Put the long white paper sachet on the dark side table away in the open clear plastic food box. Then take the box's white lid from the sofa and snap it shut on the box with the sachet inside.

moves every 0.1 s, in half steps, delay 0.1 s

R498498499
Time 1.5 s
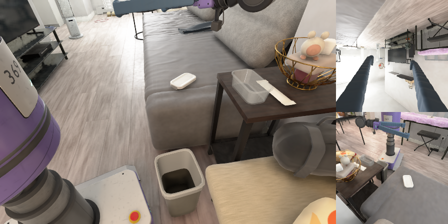C541 R474528439428517567431489428190e530404361

R512502493499500493500
R533508483497500483500
R551516473495498473500
R565524467493496463500
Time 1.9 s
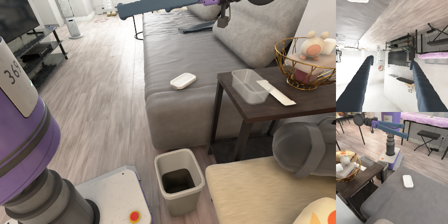C541 R479530437429524567430493429190e530401359

R576528461489492455500
R584528458488490447500
R584530458487486445500
R584530458484484446500
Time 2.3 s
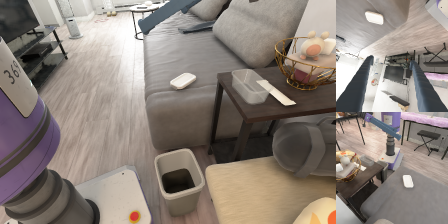C541 R497537428439551560436512424190e525385353

R584530458482482445500
R582528459482480445500
R584528458481480447500
R585530457480478446500
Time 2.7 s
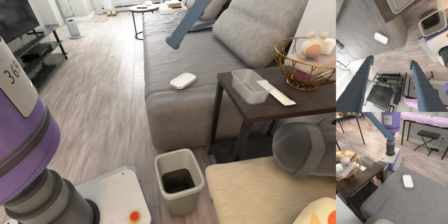C541 R515544419457578546454525415190e515367354

R588530456480476446500
R590530457480476448460
R595532455480474448500
R599534452480474448500
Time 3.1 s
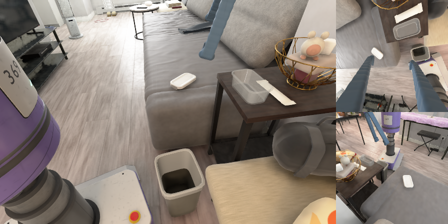C541 R536551409483594529481526405174e506358358

R599532450480474450500
R606534447479474452500
R599534452482478458500
R590532457486482464500
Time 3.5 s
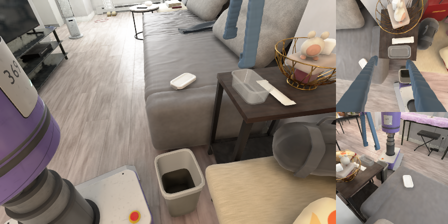C541 R559559398512598516508515401150e503357362

R579530456487484467500
R575530459490488471500
R567528461492490476500
R552522470493494481500
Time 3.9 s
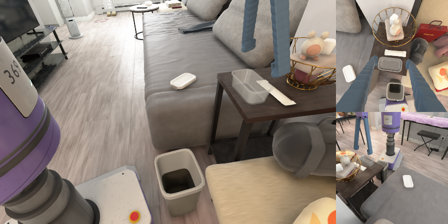C541 R577565390530595511521505402150e508363363

R536514480495496487500
R519506489497498492500
R508502493
hold
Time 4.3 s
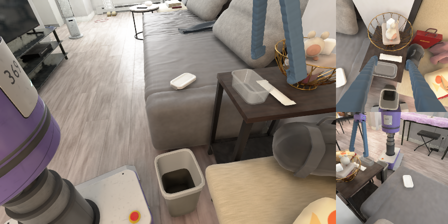C541 R585568386537592509524500403150e512368362

hold
R498498499501500498500
hold
hold
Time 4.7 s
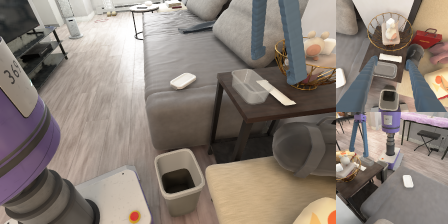C541 R585569386538592510524500403150e512369362

hold
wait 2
R498494499
hold
R498494499
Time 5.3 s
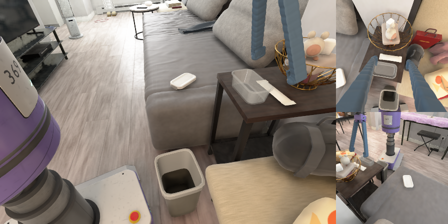C541 R585568386538592510524500403150e512368362

hold
hold
R508514506500502500460
R520532514500502500460
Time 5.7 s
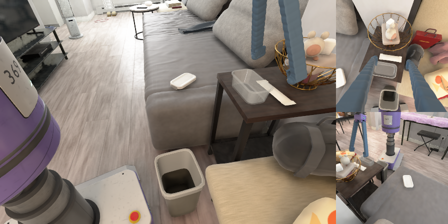C541 R585568386538592510523500403150e512368362

R526546519500502500460
R527546517501504498460
R521546512501502498467
R518546509
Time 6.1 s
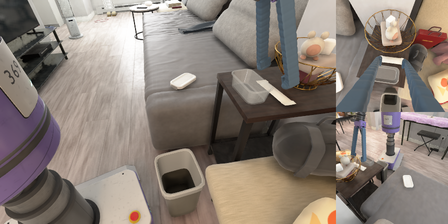C541 R590579389538592509521500402097e517378366

R518542504
R516540503
R514540502
R514538502
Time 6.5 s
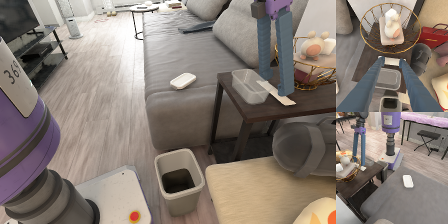C541 R594589391538592509521500402076e521388367

R508530502
R504520502
hold
R500510500500500500490
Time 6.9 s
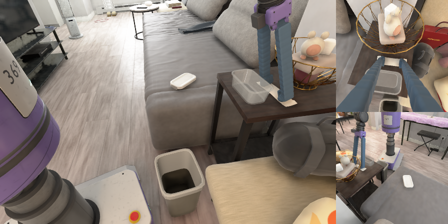C541 R596594391538592509522500402076e524395368

R500510500500500500490
R500510500500500500490
R497510501500500500490
R497510501500500500490
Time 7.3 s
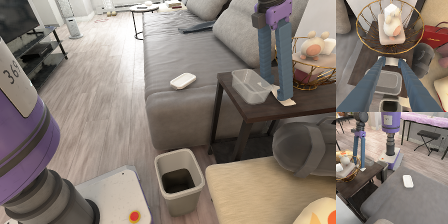C541 R596594391538592509521500402066e524395368

R496510498500500500490
R496512498500500500490
R496512498500500500490
R494512499500500500490
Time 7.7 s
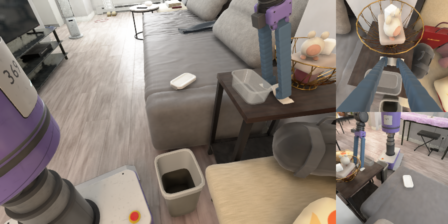C541 R596594391539592509521500402043e524395368

R494512499499500502490
R494512499499500502490
R495512497500500500490
R495512497500500500490
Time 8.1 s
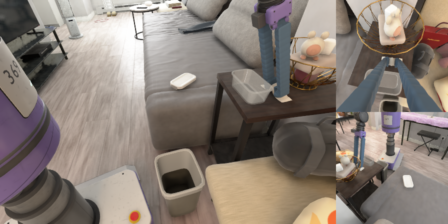C541 R596594391539592509521500402025e524395369

R495512497499500502490
hold
hold
hold
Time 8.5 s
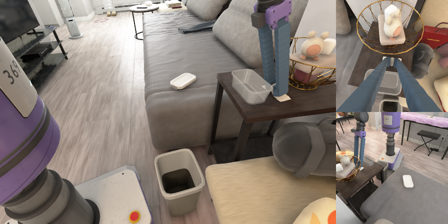C541 R596594391539592509521500402017e524394369

hold
hold
hold
hold
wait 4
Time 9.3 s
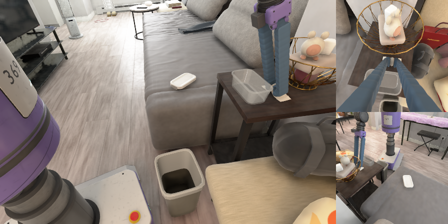C541 R596594391539592509521500402017e524394369

hold
hold
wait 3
R495510497
R488494497
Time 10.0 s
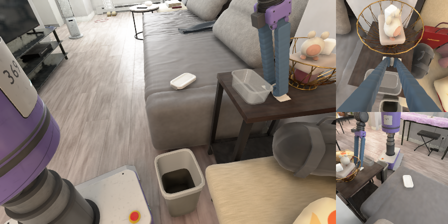C541 R596594391539592509521500402017e524394369

R480472495
R472448493
R469426492
R465414490
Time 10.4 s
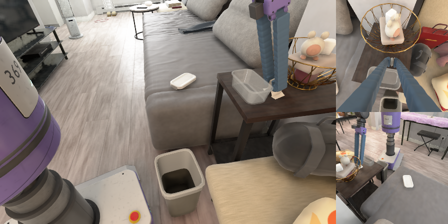C541 R592586390539592509521500402015e521388368

R460414492
R449434495498500504500
R437458501499502506500
R426480506498504508500
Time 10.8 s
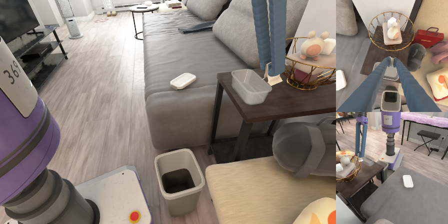C541 R583570389538592508521500402015e512371366

R422494509497504510500
R431508509497502512500
R451520505497502510500
R479534503
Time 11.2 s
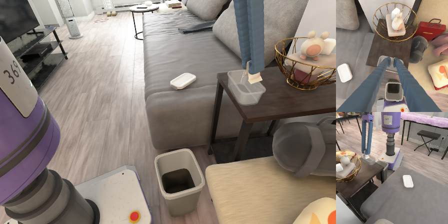C541 R568571392532594506519500402015e507366371

R498544504
R509550504
R516548503
R516546503
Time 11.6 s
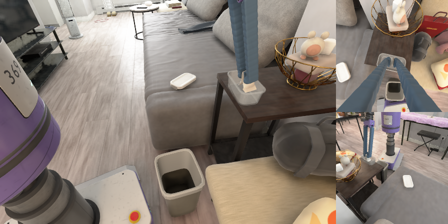C541 R567581392530595505518500402015e510374374

R516546503
R514540502
R510530503500500500533
R506514501
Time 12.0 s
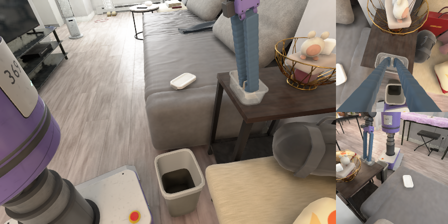C541 R571591393530595505518500402016e516384375

hold
hold
hold
hold
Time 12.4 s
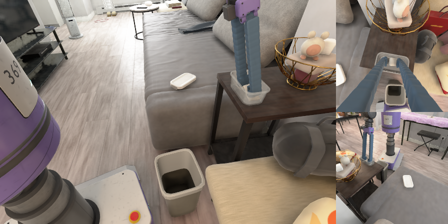C541 R571592393530595505518500402048e517386376

hold
hold
hold
hold
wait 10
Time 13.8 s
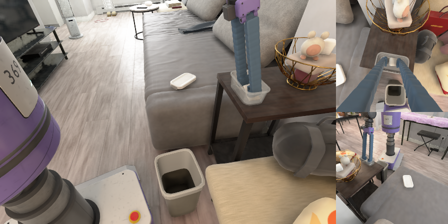C541 R571592393530595505518500402048e517386376

hold
hold
hold
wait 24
R492476498
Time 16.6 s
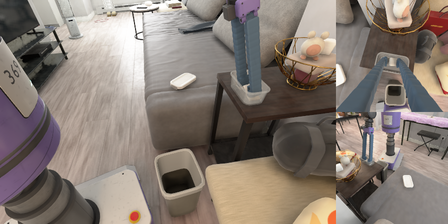C541 R571592393530595505518500402048e517386376

R484452497
R478430496
R475422497
R471428504
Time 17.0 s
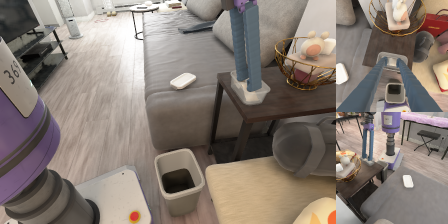C541 R569584393531595506518500402048e513378374

R468442516500498500500
R463466540500492500500
R458486560500488500500
R456496578498484499500
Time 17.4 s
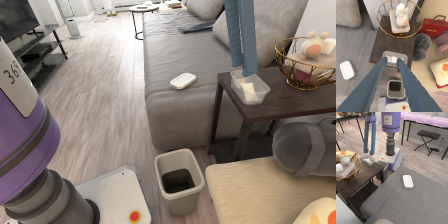C541 R562572397531595507521500402048e504367376

R453500588499482497500
R451500592501482498500
R451500592504482497500
R451500592504482497500
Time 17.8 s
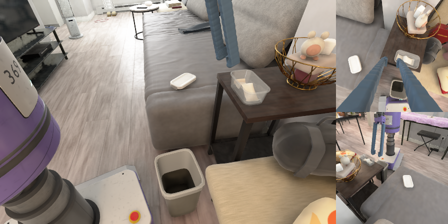C541 R552572416532594509533498406048e496368389

R450502594504482497500
R451508592504482497500
R451514592504482497540
R452522590504484497540
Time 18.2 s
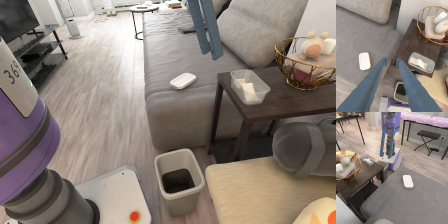C541 R541574436533593515545498411048e487370401

R454530587505484498540
R455540580505484498540
R456546578505484498536
R458556573505486498500
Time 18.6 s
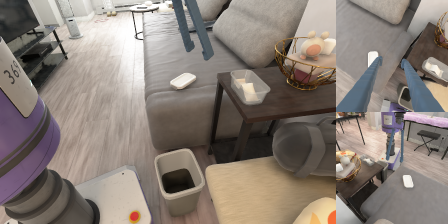C541 R531581455533592520555498417113e480378414

R461562568505488498500
R462570561503488499500
R463574558503488499500
R467576555504490500500
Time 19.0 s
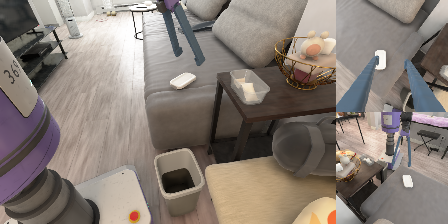C541 R522596470532592524563498422133e475393426

R466576552504490500500
R469572547505492498500
R474562541505492498500
R481546531
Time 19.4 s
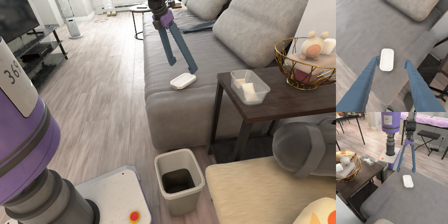C541 R515613481531591527568499427133e471410435

R486530520504496500500
R490514511
R496504505
R499500502
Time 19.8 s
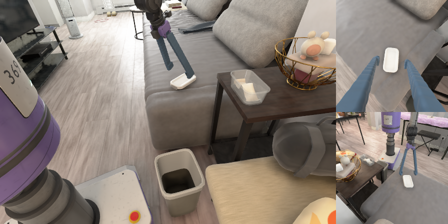C541 R511621486530591529570500429133e469419438

R500500500500498500500
hold
R498496499
hold
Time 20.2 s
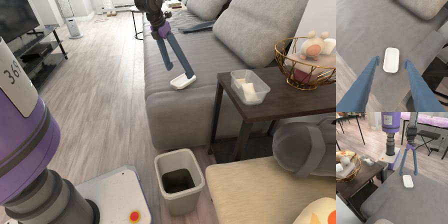C541 R511622487530591530571500429133e470420438

hold
R507518508500500500496
R514540518
R516550521
R517546519
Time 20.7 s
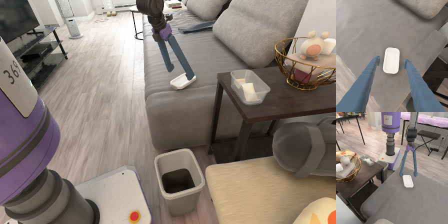C541 R513627489530591529571500429129e470424438

R516538517
R512528512
R505518507
R501508503
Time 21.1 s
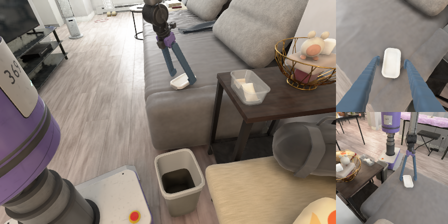C541 R516636492529591529571500429129e472435439

R500502500
hold
hold
R498498499500500500464
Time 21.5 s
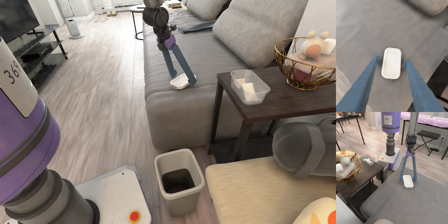C541 R516638493530591530571500429129e472436439

hold
R500496500
hold
hold
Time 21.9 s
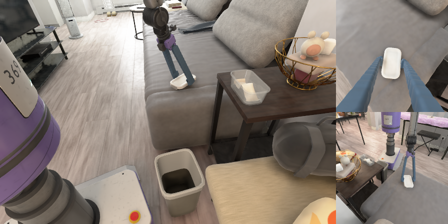C541 R516638493530591530571500429096e472437439

hold
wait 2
R498474499
R499448497
R501426494498496499500
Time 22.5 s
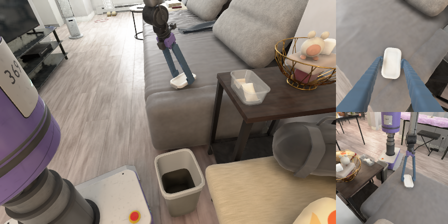C541 R516634493530590530571500429096e472435439

R506416487496492500500
R510408478491488500500
R513400468487484498500
R515400465487482498500
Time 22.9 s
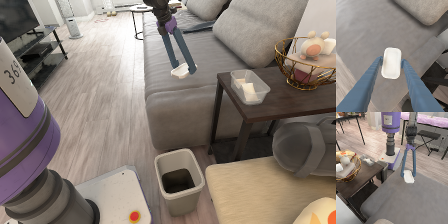C541 R518616489529591529576497435096e473418436

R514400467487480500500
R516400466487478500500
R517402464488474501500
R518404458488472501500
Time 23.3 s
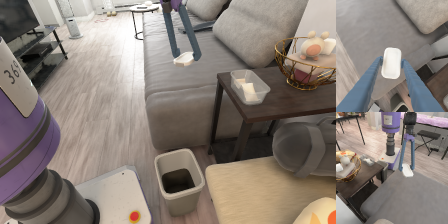C541 R522595482525593526585491449096e475396427

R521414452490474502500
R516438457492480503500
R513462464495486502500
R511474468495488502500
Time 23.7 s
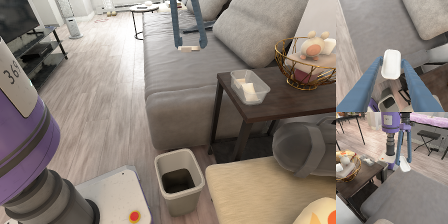C541 R526578473519595524593490465093e478379415

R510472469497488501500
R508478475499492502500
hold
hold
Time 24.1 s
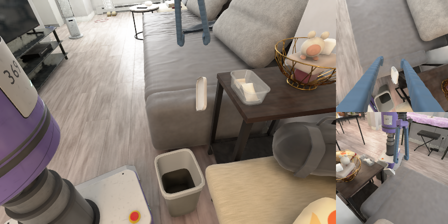C541 R528574469516596523596490472093e481374410

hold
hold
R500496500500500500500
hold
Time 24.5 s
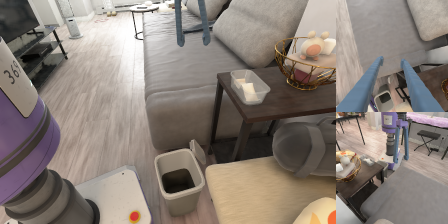C541 R528574469516596523596490472093e481374410

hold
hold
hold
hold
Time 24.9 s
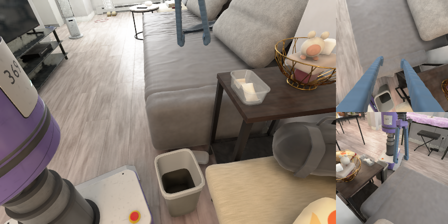C541 R528574469516596523596491472093e481374410

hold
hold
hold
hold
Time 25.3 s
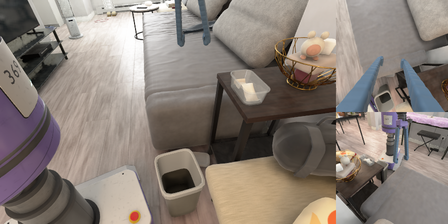C541 R528574469516596523596491472093e481374410

R498496477500506500460
R497494450499514502460
R498492426499522502460
R497494410498528504460
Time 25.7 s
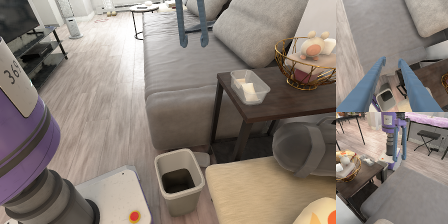C541 R528573462517596522593491465054e482373408

R497494401498532504465
R495496395499536502500
R492498396499536502500
R492500401499536502500
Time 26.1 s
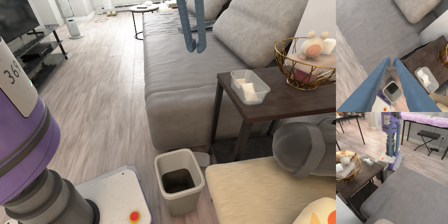C541 R528572442520597517582493443014e483367402

R494506406500536500500
R494512415500536500500
R495520427500536500500
R497528437502536501500
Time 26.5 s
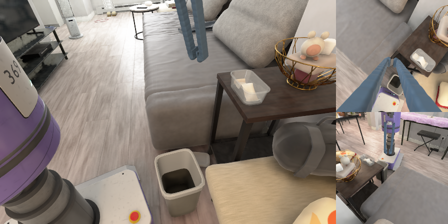C541 R527573424523596513564495423014e487365396

R496542449502536501500
R497552461503536499500
R498570472503534499500
R497584483504534497500
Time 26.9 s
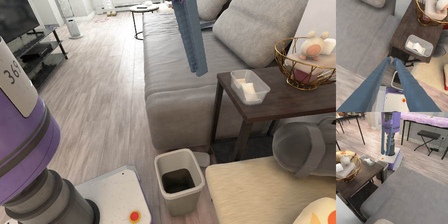C541 R527584413526596509541497409014e492373398

R498596495506532496500
R496600503508530497500
R497602501508528497500
R498602504509526495500
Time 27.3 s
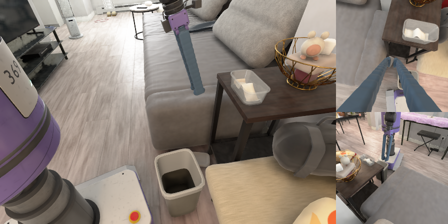C541 R526606412528596506517501402014e498394407

R498602504509524495500
R496600503510520498500
R498594504507514499500
R501588503504508497500
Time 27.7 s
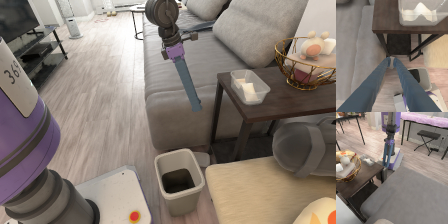C541 R526630413531595506500506400014e501419414

R501586503
R502586501502500501500
R502584501
R502584501
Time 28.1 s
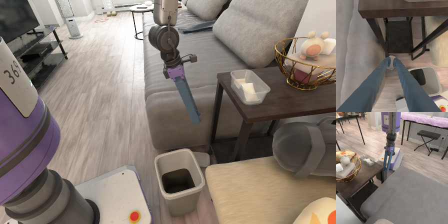C541 R527650413531595506498507400014e502439416

R501584503
R502584501
R502584501
R501584503
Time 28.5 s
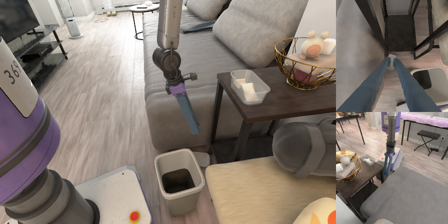C541 R527669414531595506498507400014e502458416

R503580504
R504572502
R502554501504500497500
R499536502
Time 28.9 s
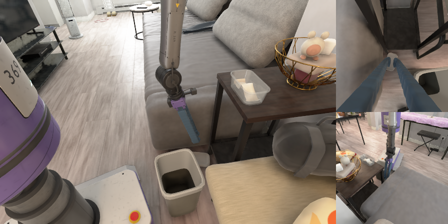C541 R528687414531595506498507400014e500477414

R499518502
R500508500
hold
R500498500
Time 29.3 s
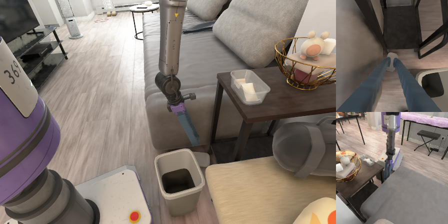C541 R528691415532595507498508400014e499483413

hold
hold
hold
R500500500
R500508500e499514502
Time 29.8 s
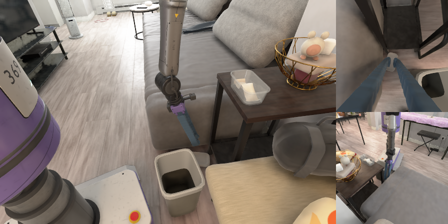C541 R528691415532595507498508400014e499483412

R500522500e499528502
R498536499e499540502
R500544500e498548499
R500550500e496554498
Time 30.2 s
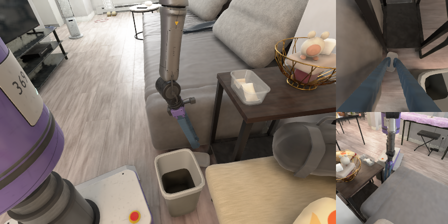C541 R528698415532595507498508400014e499489412

R500544500e498548499
R498540499e498546499
R498534499e500540500
R500534500e500540500
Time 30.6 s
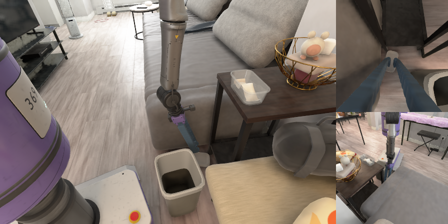C541 R528709415532595507498508400014e499499412

R501536498e500540500
R501534498e500540500
R498536499e500542500
R500536500e499542502
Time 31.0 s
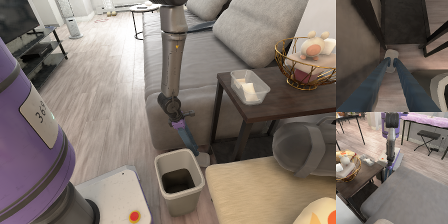C541 R528717415532595507498508400014e499508412

R500538500e499544502
R500534500e499538502
R500522500e501528503
R500508500
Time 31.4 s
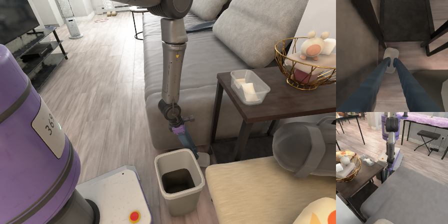C541 R528726414532595507498508400014e499517412

hold
hold
hold
hold
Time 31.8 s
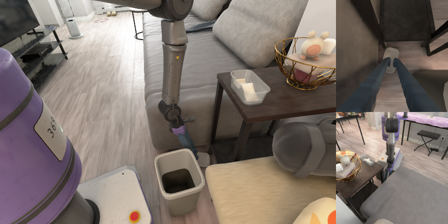C541 R528726414532595507498508400014e499518412

R497514510502502501500
R497530521504502502500
R495536520504504502500
R497530516504504502500
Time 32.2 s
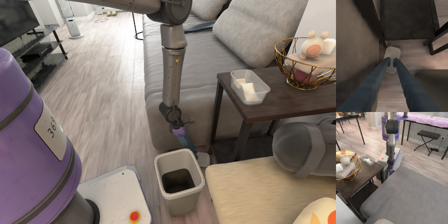C541 R527731417531595508497509401014e498521412

R499524511
R498520504
R499518502
R501514498
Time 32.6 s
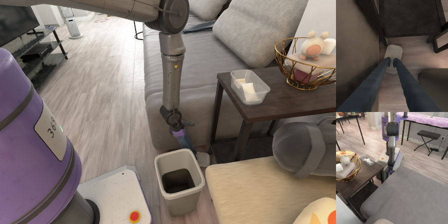C541 R527737419530595508495510401014e496527412

R499508484496494498500
R499502471490488497500
R500498462487486498500
R501498461486486498500
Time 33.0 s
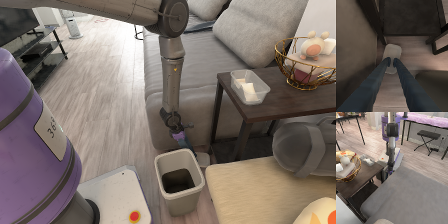C541 R527739415531595506501506400014e496530411

R501498461486486498500
R500494467487488498500
R503482479492494498500
R503468493496500498540
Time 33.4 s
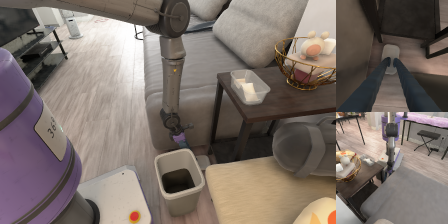C541 R527738407531595500511497401014e496530410

R504468500502510501540
R510474503504518500540
R513480502504518500540
R509484500504514502540
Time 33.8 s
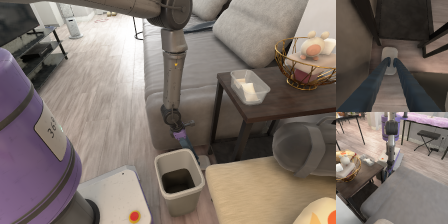C541 R529733407532595499502499400016e498524411

R506490501502508501540
R504494502500504500540
R500496500500502500540
R500496500501500498540
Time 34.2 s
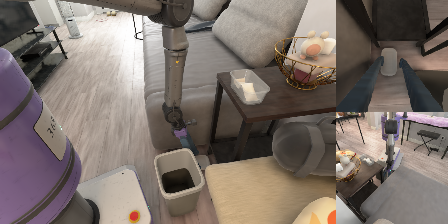C541 R530731407531595499497500400097e499523411

R500496500501500498525
R499496502500500500500
hold
R500498500
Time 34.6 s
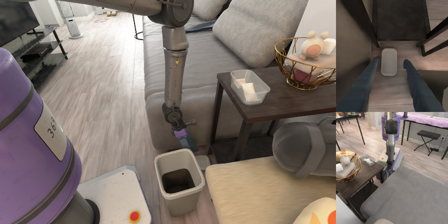C541 R530731407531595499497500400124e499522411

hold
hold
R502504505500496496492
R502512510501492489500
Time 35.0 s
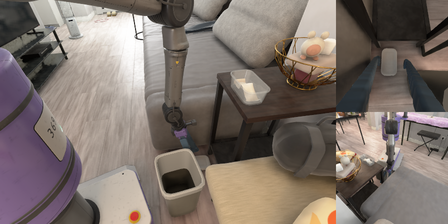C541 R530731407532595499497500400124e499523411

R503518512501488485500
R504520511501488485500
R506524512502490487500
R505528507502494492500
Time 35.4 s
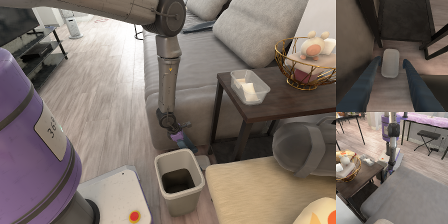C541 R531736410540592502505500400116e493530413

R504524502
R502518501
R502510501
R502508501
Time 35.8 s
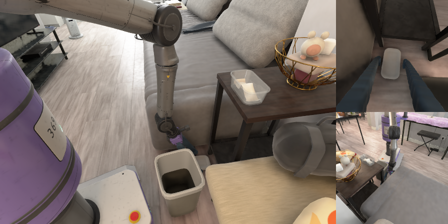C541 R532742411542591503507500400116e490537412

R500502500
hold
hold
R500496500500500500474
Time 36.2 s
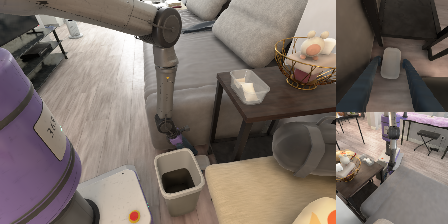C541 R532743411542591503507500400116e490539411

hold
hold
R500498500
hold
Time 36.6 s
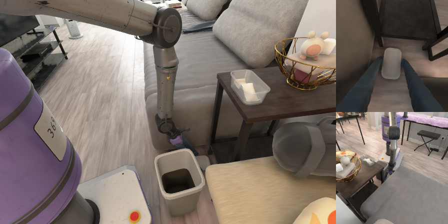C541 R532742411542591503507500400096e490538411

hold
R496474498
R491448496
R489424495497500501500
R490408497
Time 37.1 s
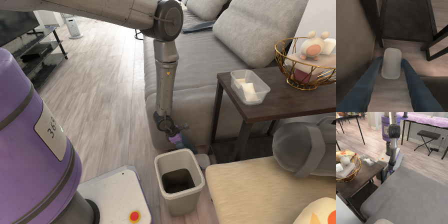C541 R530735410543590504507501400096e491534413

R492396498495502502500
R496390498494502504500
R496386498
R498388499496500503500
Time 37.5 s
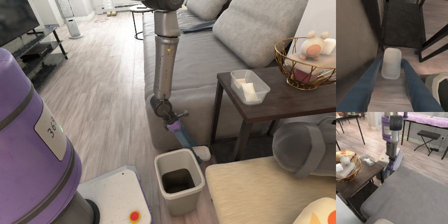C541 R529713410541591502507499400096e495513419

R498390499496500503500
R496390498
R498388499
R498386499
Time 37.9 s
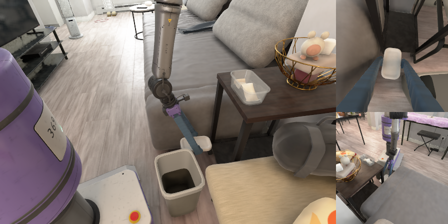C541 R528689410540592502508498400096e497488421

R496388498
R497388501
R498390499498502499500
R498390499499502497500
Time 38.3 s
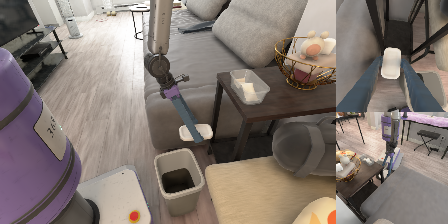C541 R527665410540592501507498400096e496464421

R497388501
R498390499501500498500
R498388499501498498500
R499390497498494499500
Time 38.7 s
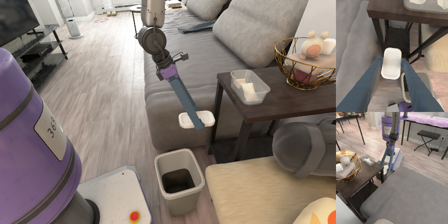C541 R527641409541591503508499400096e492440418

R499396497492484503500
R502404496488472507500
R501410498488468512500
R500416496488468512500
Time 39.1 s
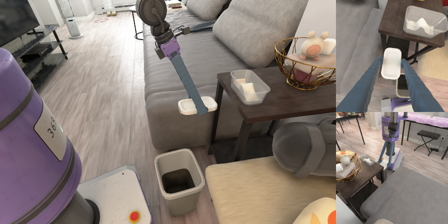C541 R527619409538592504523494403096e488416409

R500422496490466511500
R501428498493466510500
R501428498493466510500
R501430498496466509500
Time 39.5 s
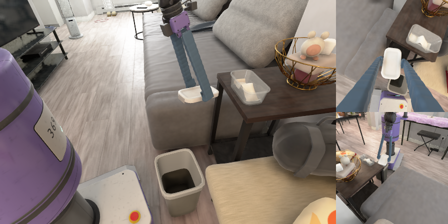C541 R527603408529595506548491413096e486396394

R501432498497466510500
R501436498498466508500
R499440497499466506500
R499444497499468506500
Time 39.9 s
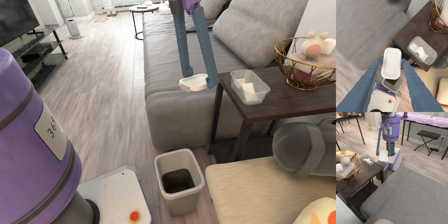C541 R527588408521597511570493428096e483382380

R502448496502470505500
R504452497502472505500
R506454496505472504500
R512454494507470503500
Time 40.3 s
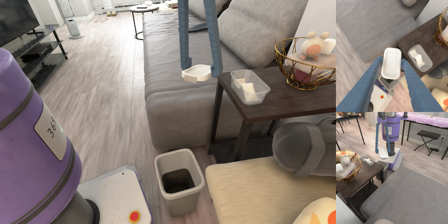C541 R528577408514598516584496446096e480374370

R519454493507466503500
R526458492507466503500
R529468490507468503500
R537474487510468503500
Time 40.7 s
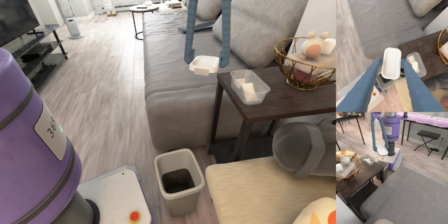C541 R533569406506597524595501469096e481370359

R545478484513468500500
R558486481514468498500
R569492480515468496500
R570496478513472495500
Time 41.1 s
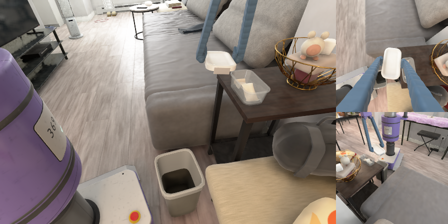C541 R544565402499594533600504494096e489373349

R565498480514476494500
R552502485512482494500
R538506490507488495500
R519512493
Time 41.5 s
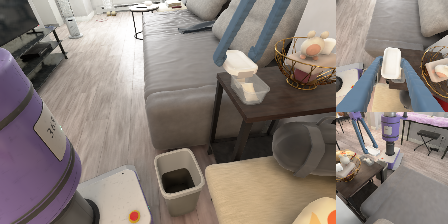C541 R557566398494591541599502511096e501381341

R504512497502500496500
R500508500
hold
hold
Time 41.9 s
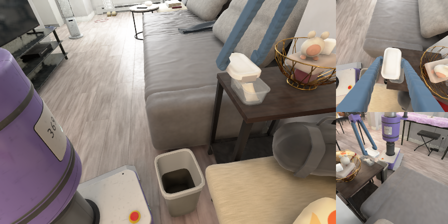C541 R559569398495590542599499512096e504384339

hold
hold
R511504492
R524512483503500499500
R534516476506500496500
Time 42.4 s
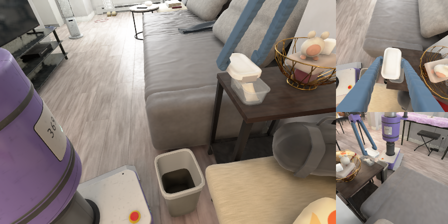C541 R560569397495591542599499512096e505384339

R535516474
R528514478504500495500
R524512483
R513512491504502495500
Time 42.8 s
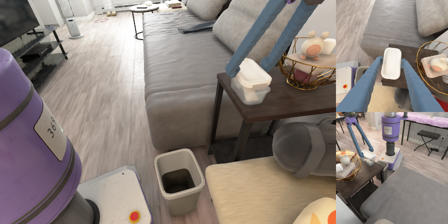C541 R567574392496589545599497513096e510390334

R504512497505502494500
R498508499
R496504503500500496500
R497502505
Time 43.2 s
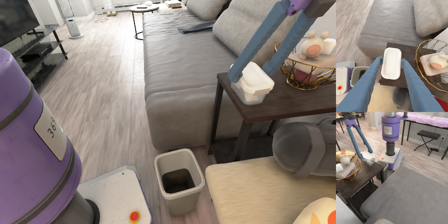C541 R569577391500588548599494512096e512392332

R497500507498500499500
R497502505495500497500
R498504504491500496500
R501504503492500498500
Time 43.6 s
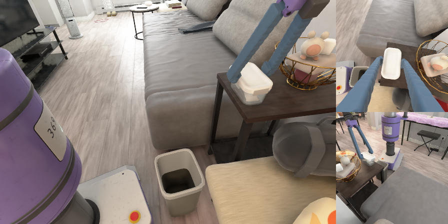C541 R568578393501589546599492512096e512392334

R502502501496500500500
R504502500
R507498499
R508500502499500506500
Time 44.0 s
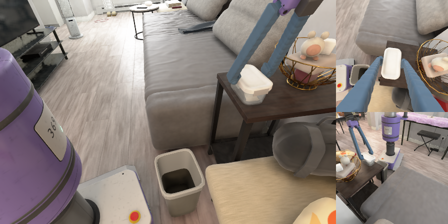C541 R569579393502590543599492512096e511391337

R504504500498500513500
R501510498499500511500
R498510499
R496508498
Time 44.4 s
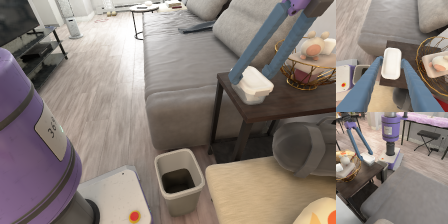C541 R570581393495591542599500513096e515396337

R496506498
R498506499
hold
hold
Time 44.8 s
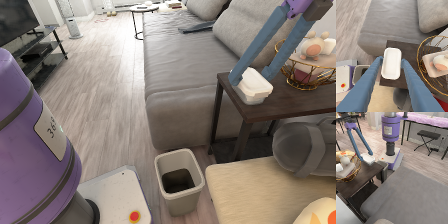C541 R570582393496591542599499512096e515397337

hold
R497494501
R497484501
R498482499
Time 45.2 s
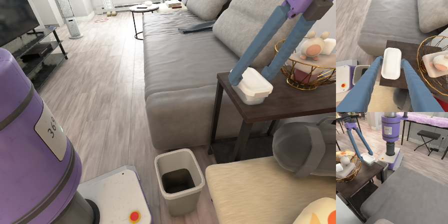C541 R570582393496591542599499512096e515396337

hold
R498496499499500502500
hold
hold
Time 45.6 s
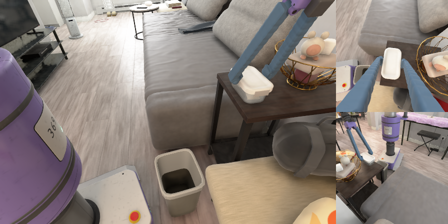C541 R570580393495591542599500512096e514395337

hold
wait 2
R500504500
R500510500500500500522
R500508500
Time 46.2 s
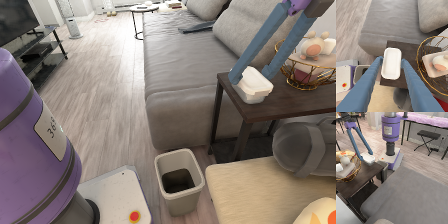C541 R570581393495591542599500512096e515396337

R498500499
hold
R499494497
R501476489
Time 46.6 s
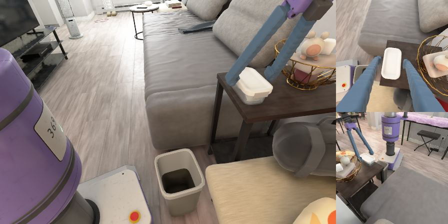C541 R570582393495591542599500512118e515397338

R499454479
R492434470
R484426464
R476424462
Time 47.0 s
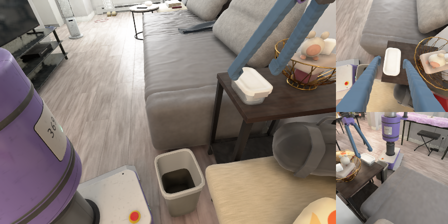C541 R569572388496591542599499512118e511391334

R475428464
R479444470
R484458479
R490476489
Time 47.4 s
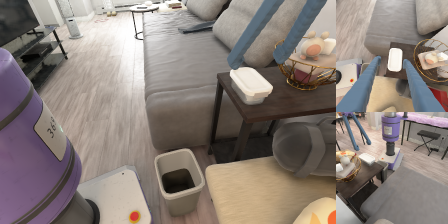C541 R565558381496591542599499512118e502379328

hold
hold
hold
hold
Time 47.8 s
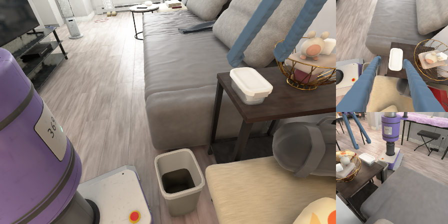C541 R564557380495591542599500512118e500378327

hold
hold
hold
hold
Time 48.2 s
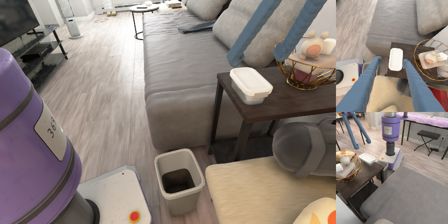C541 R564557380495591542599500512118e500378328

hold
hold
hold
hold
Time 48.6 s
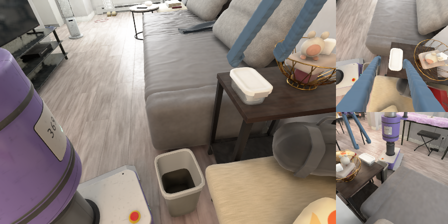C541 R564557380495591542599500512118e500378328

done
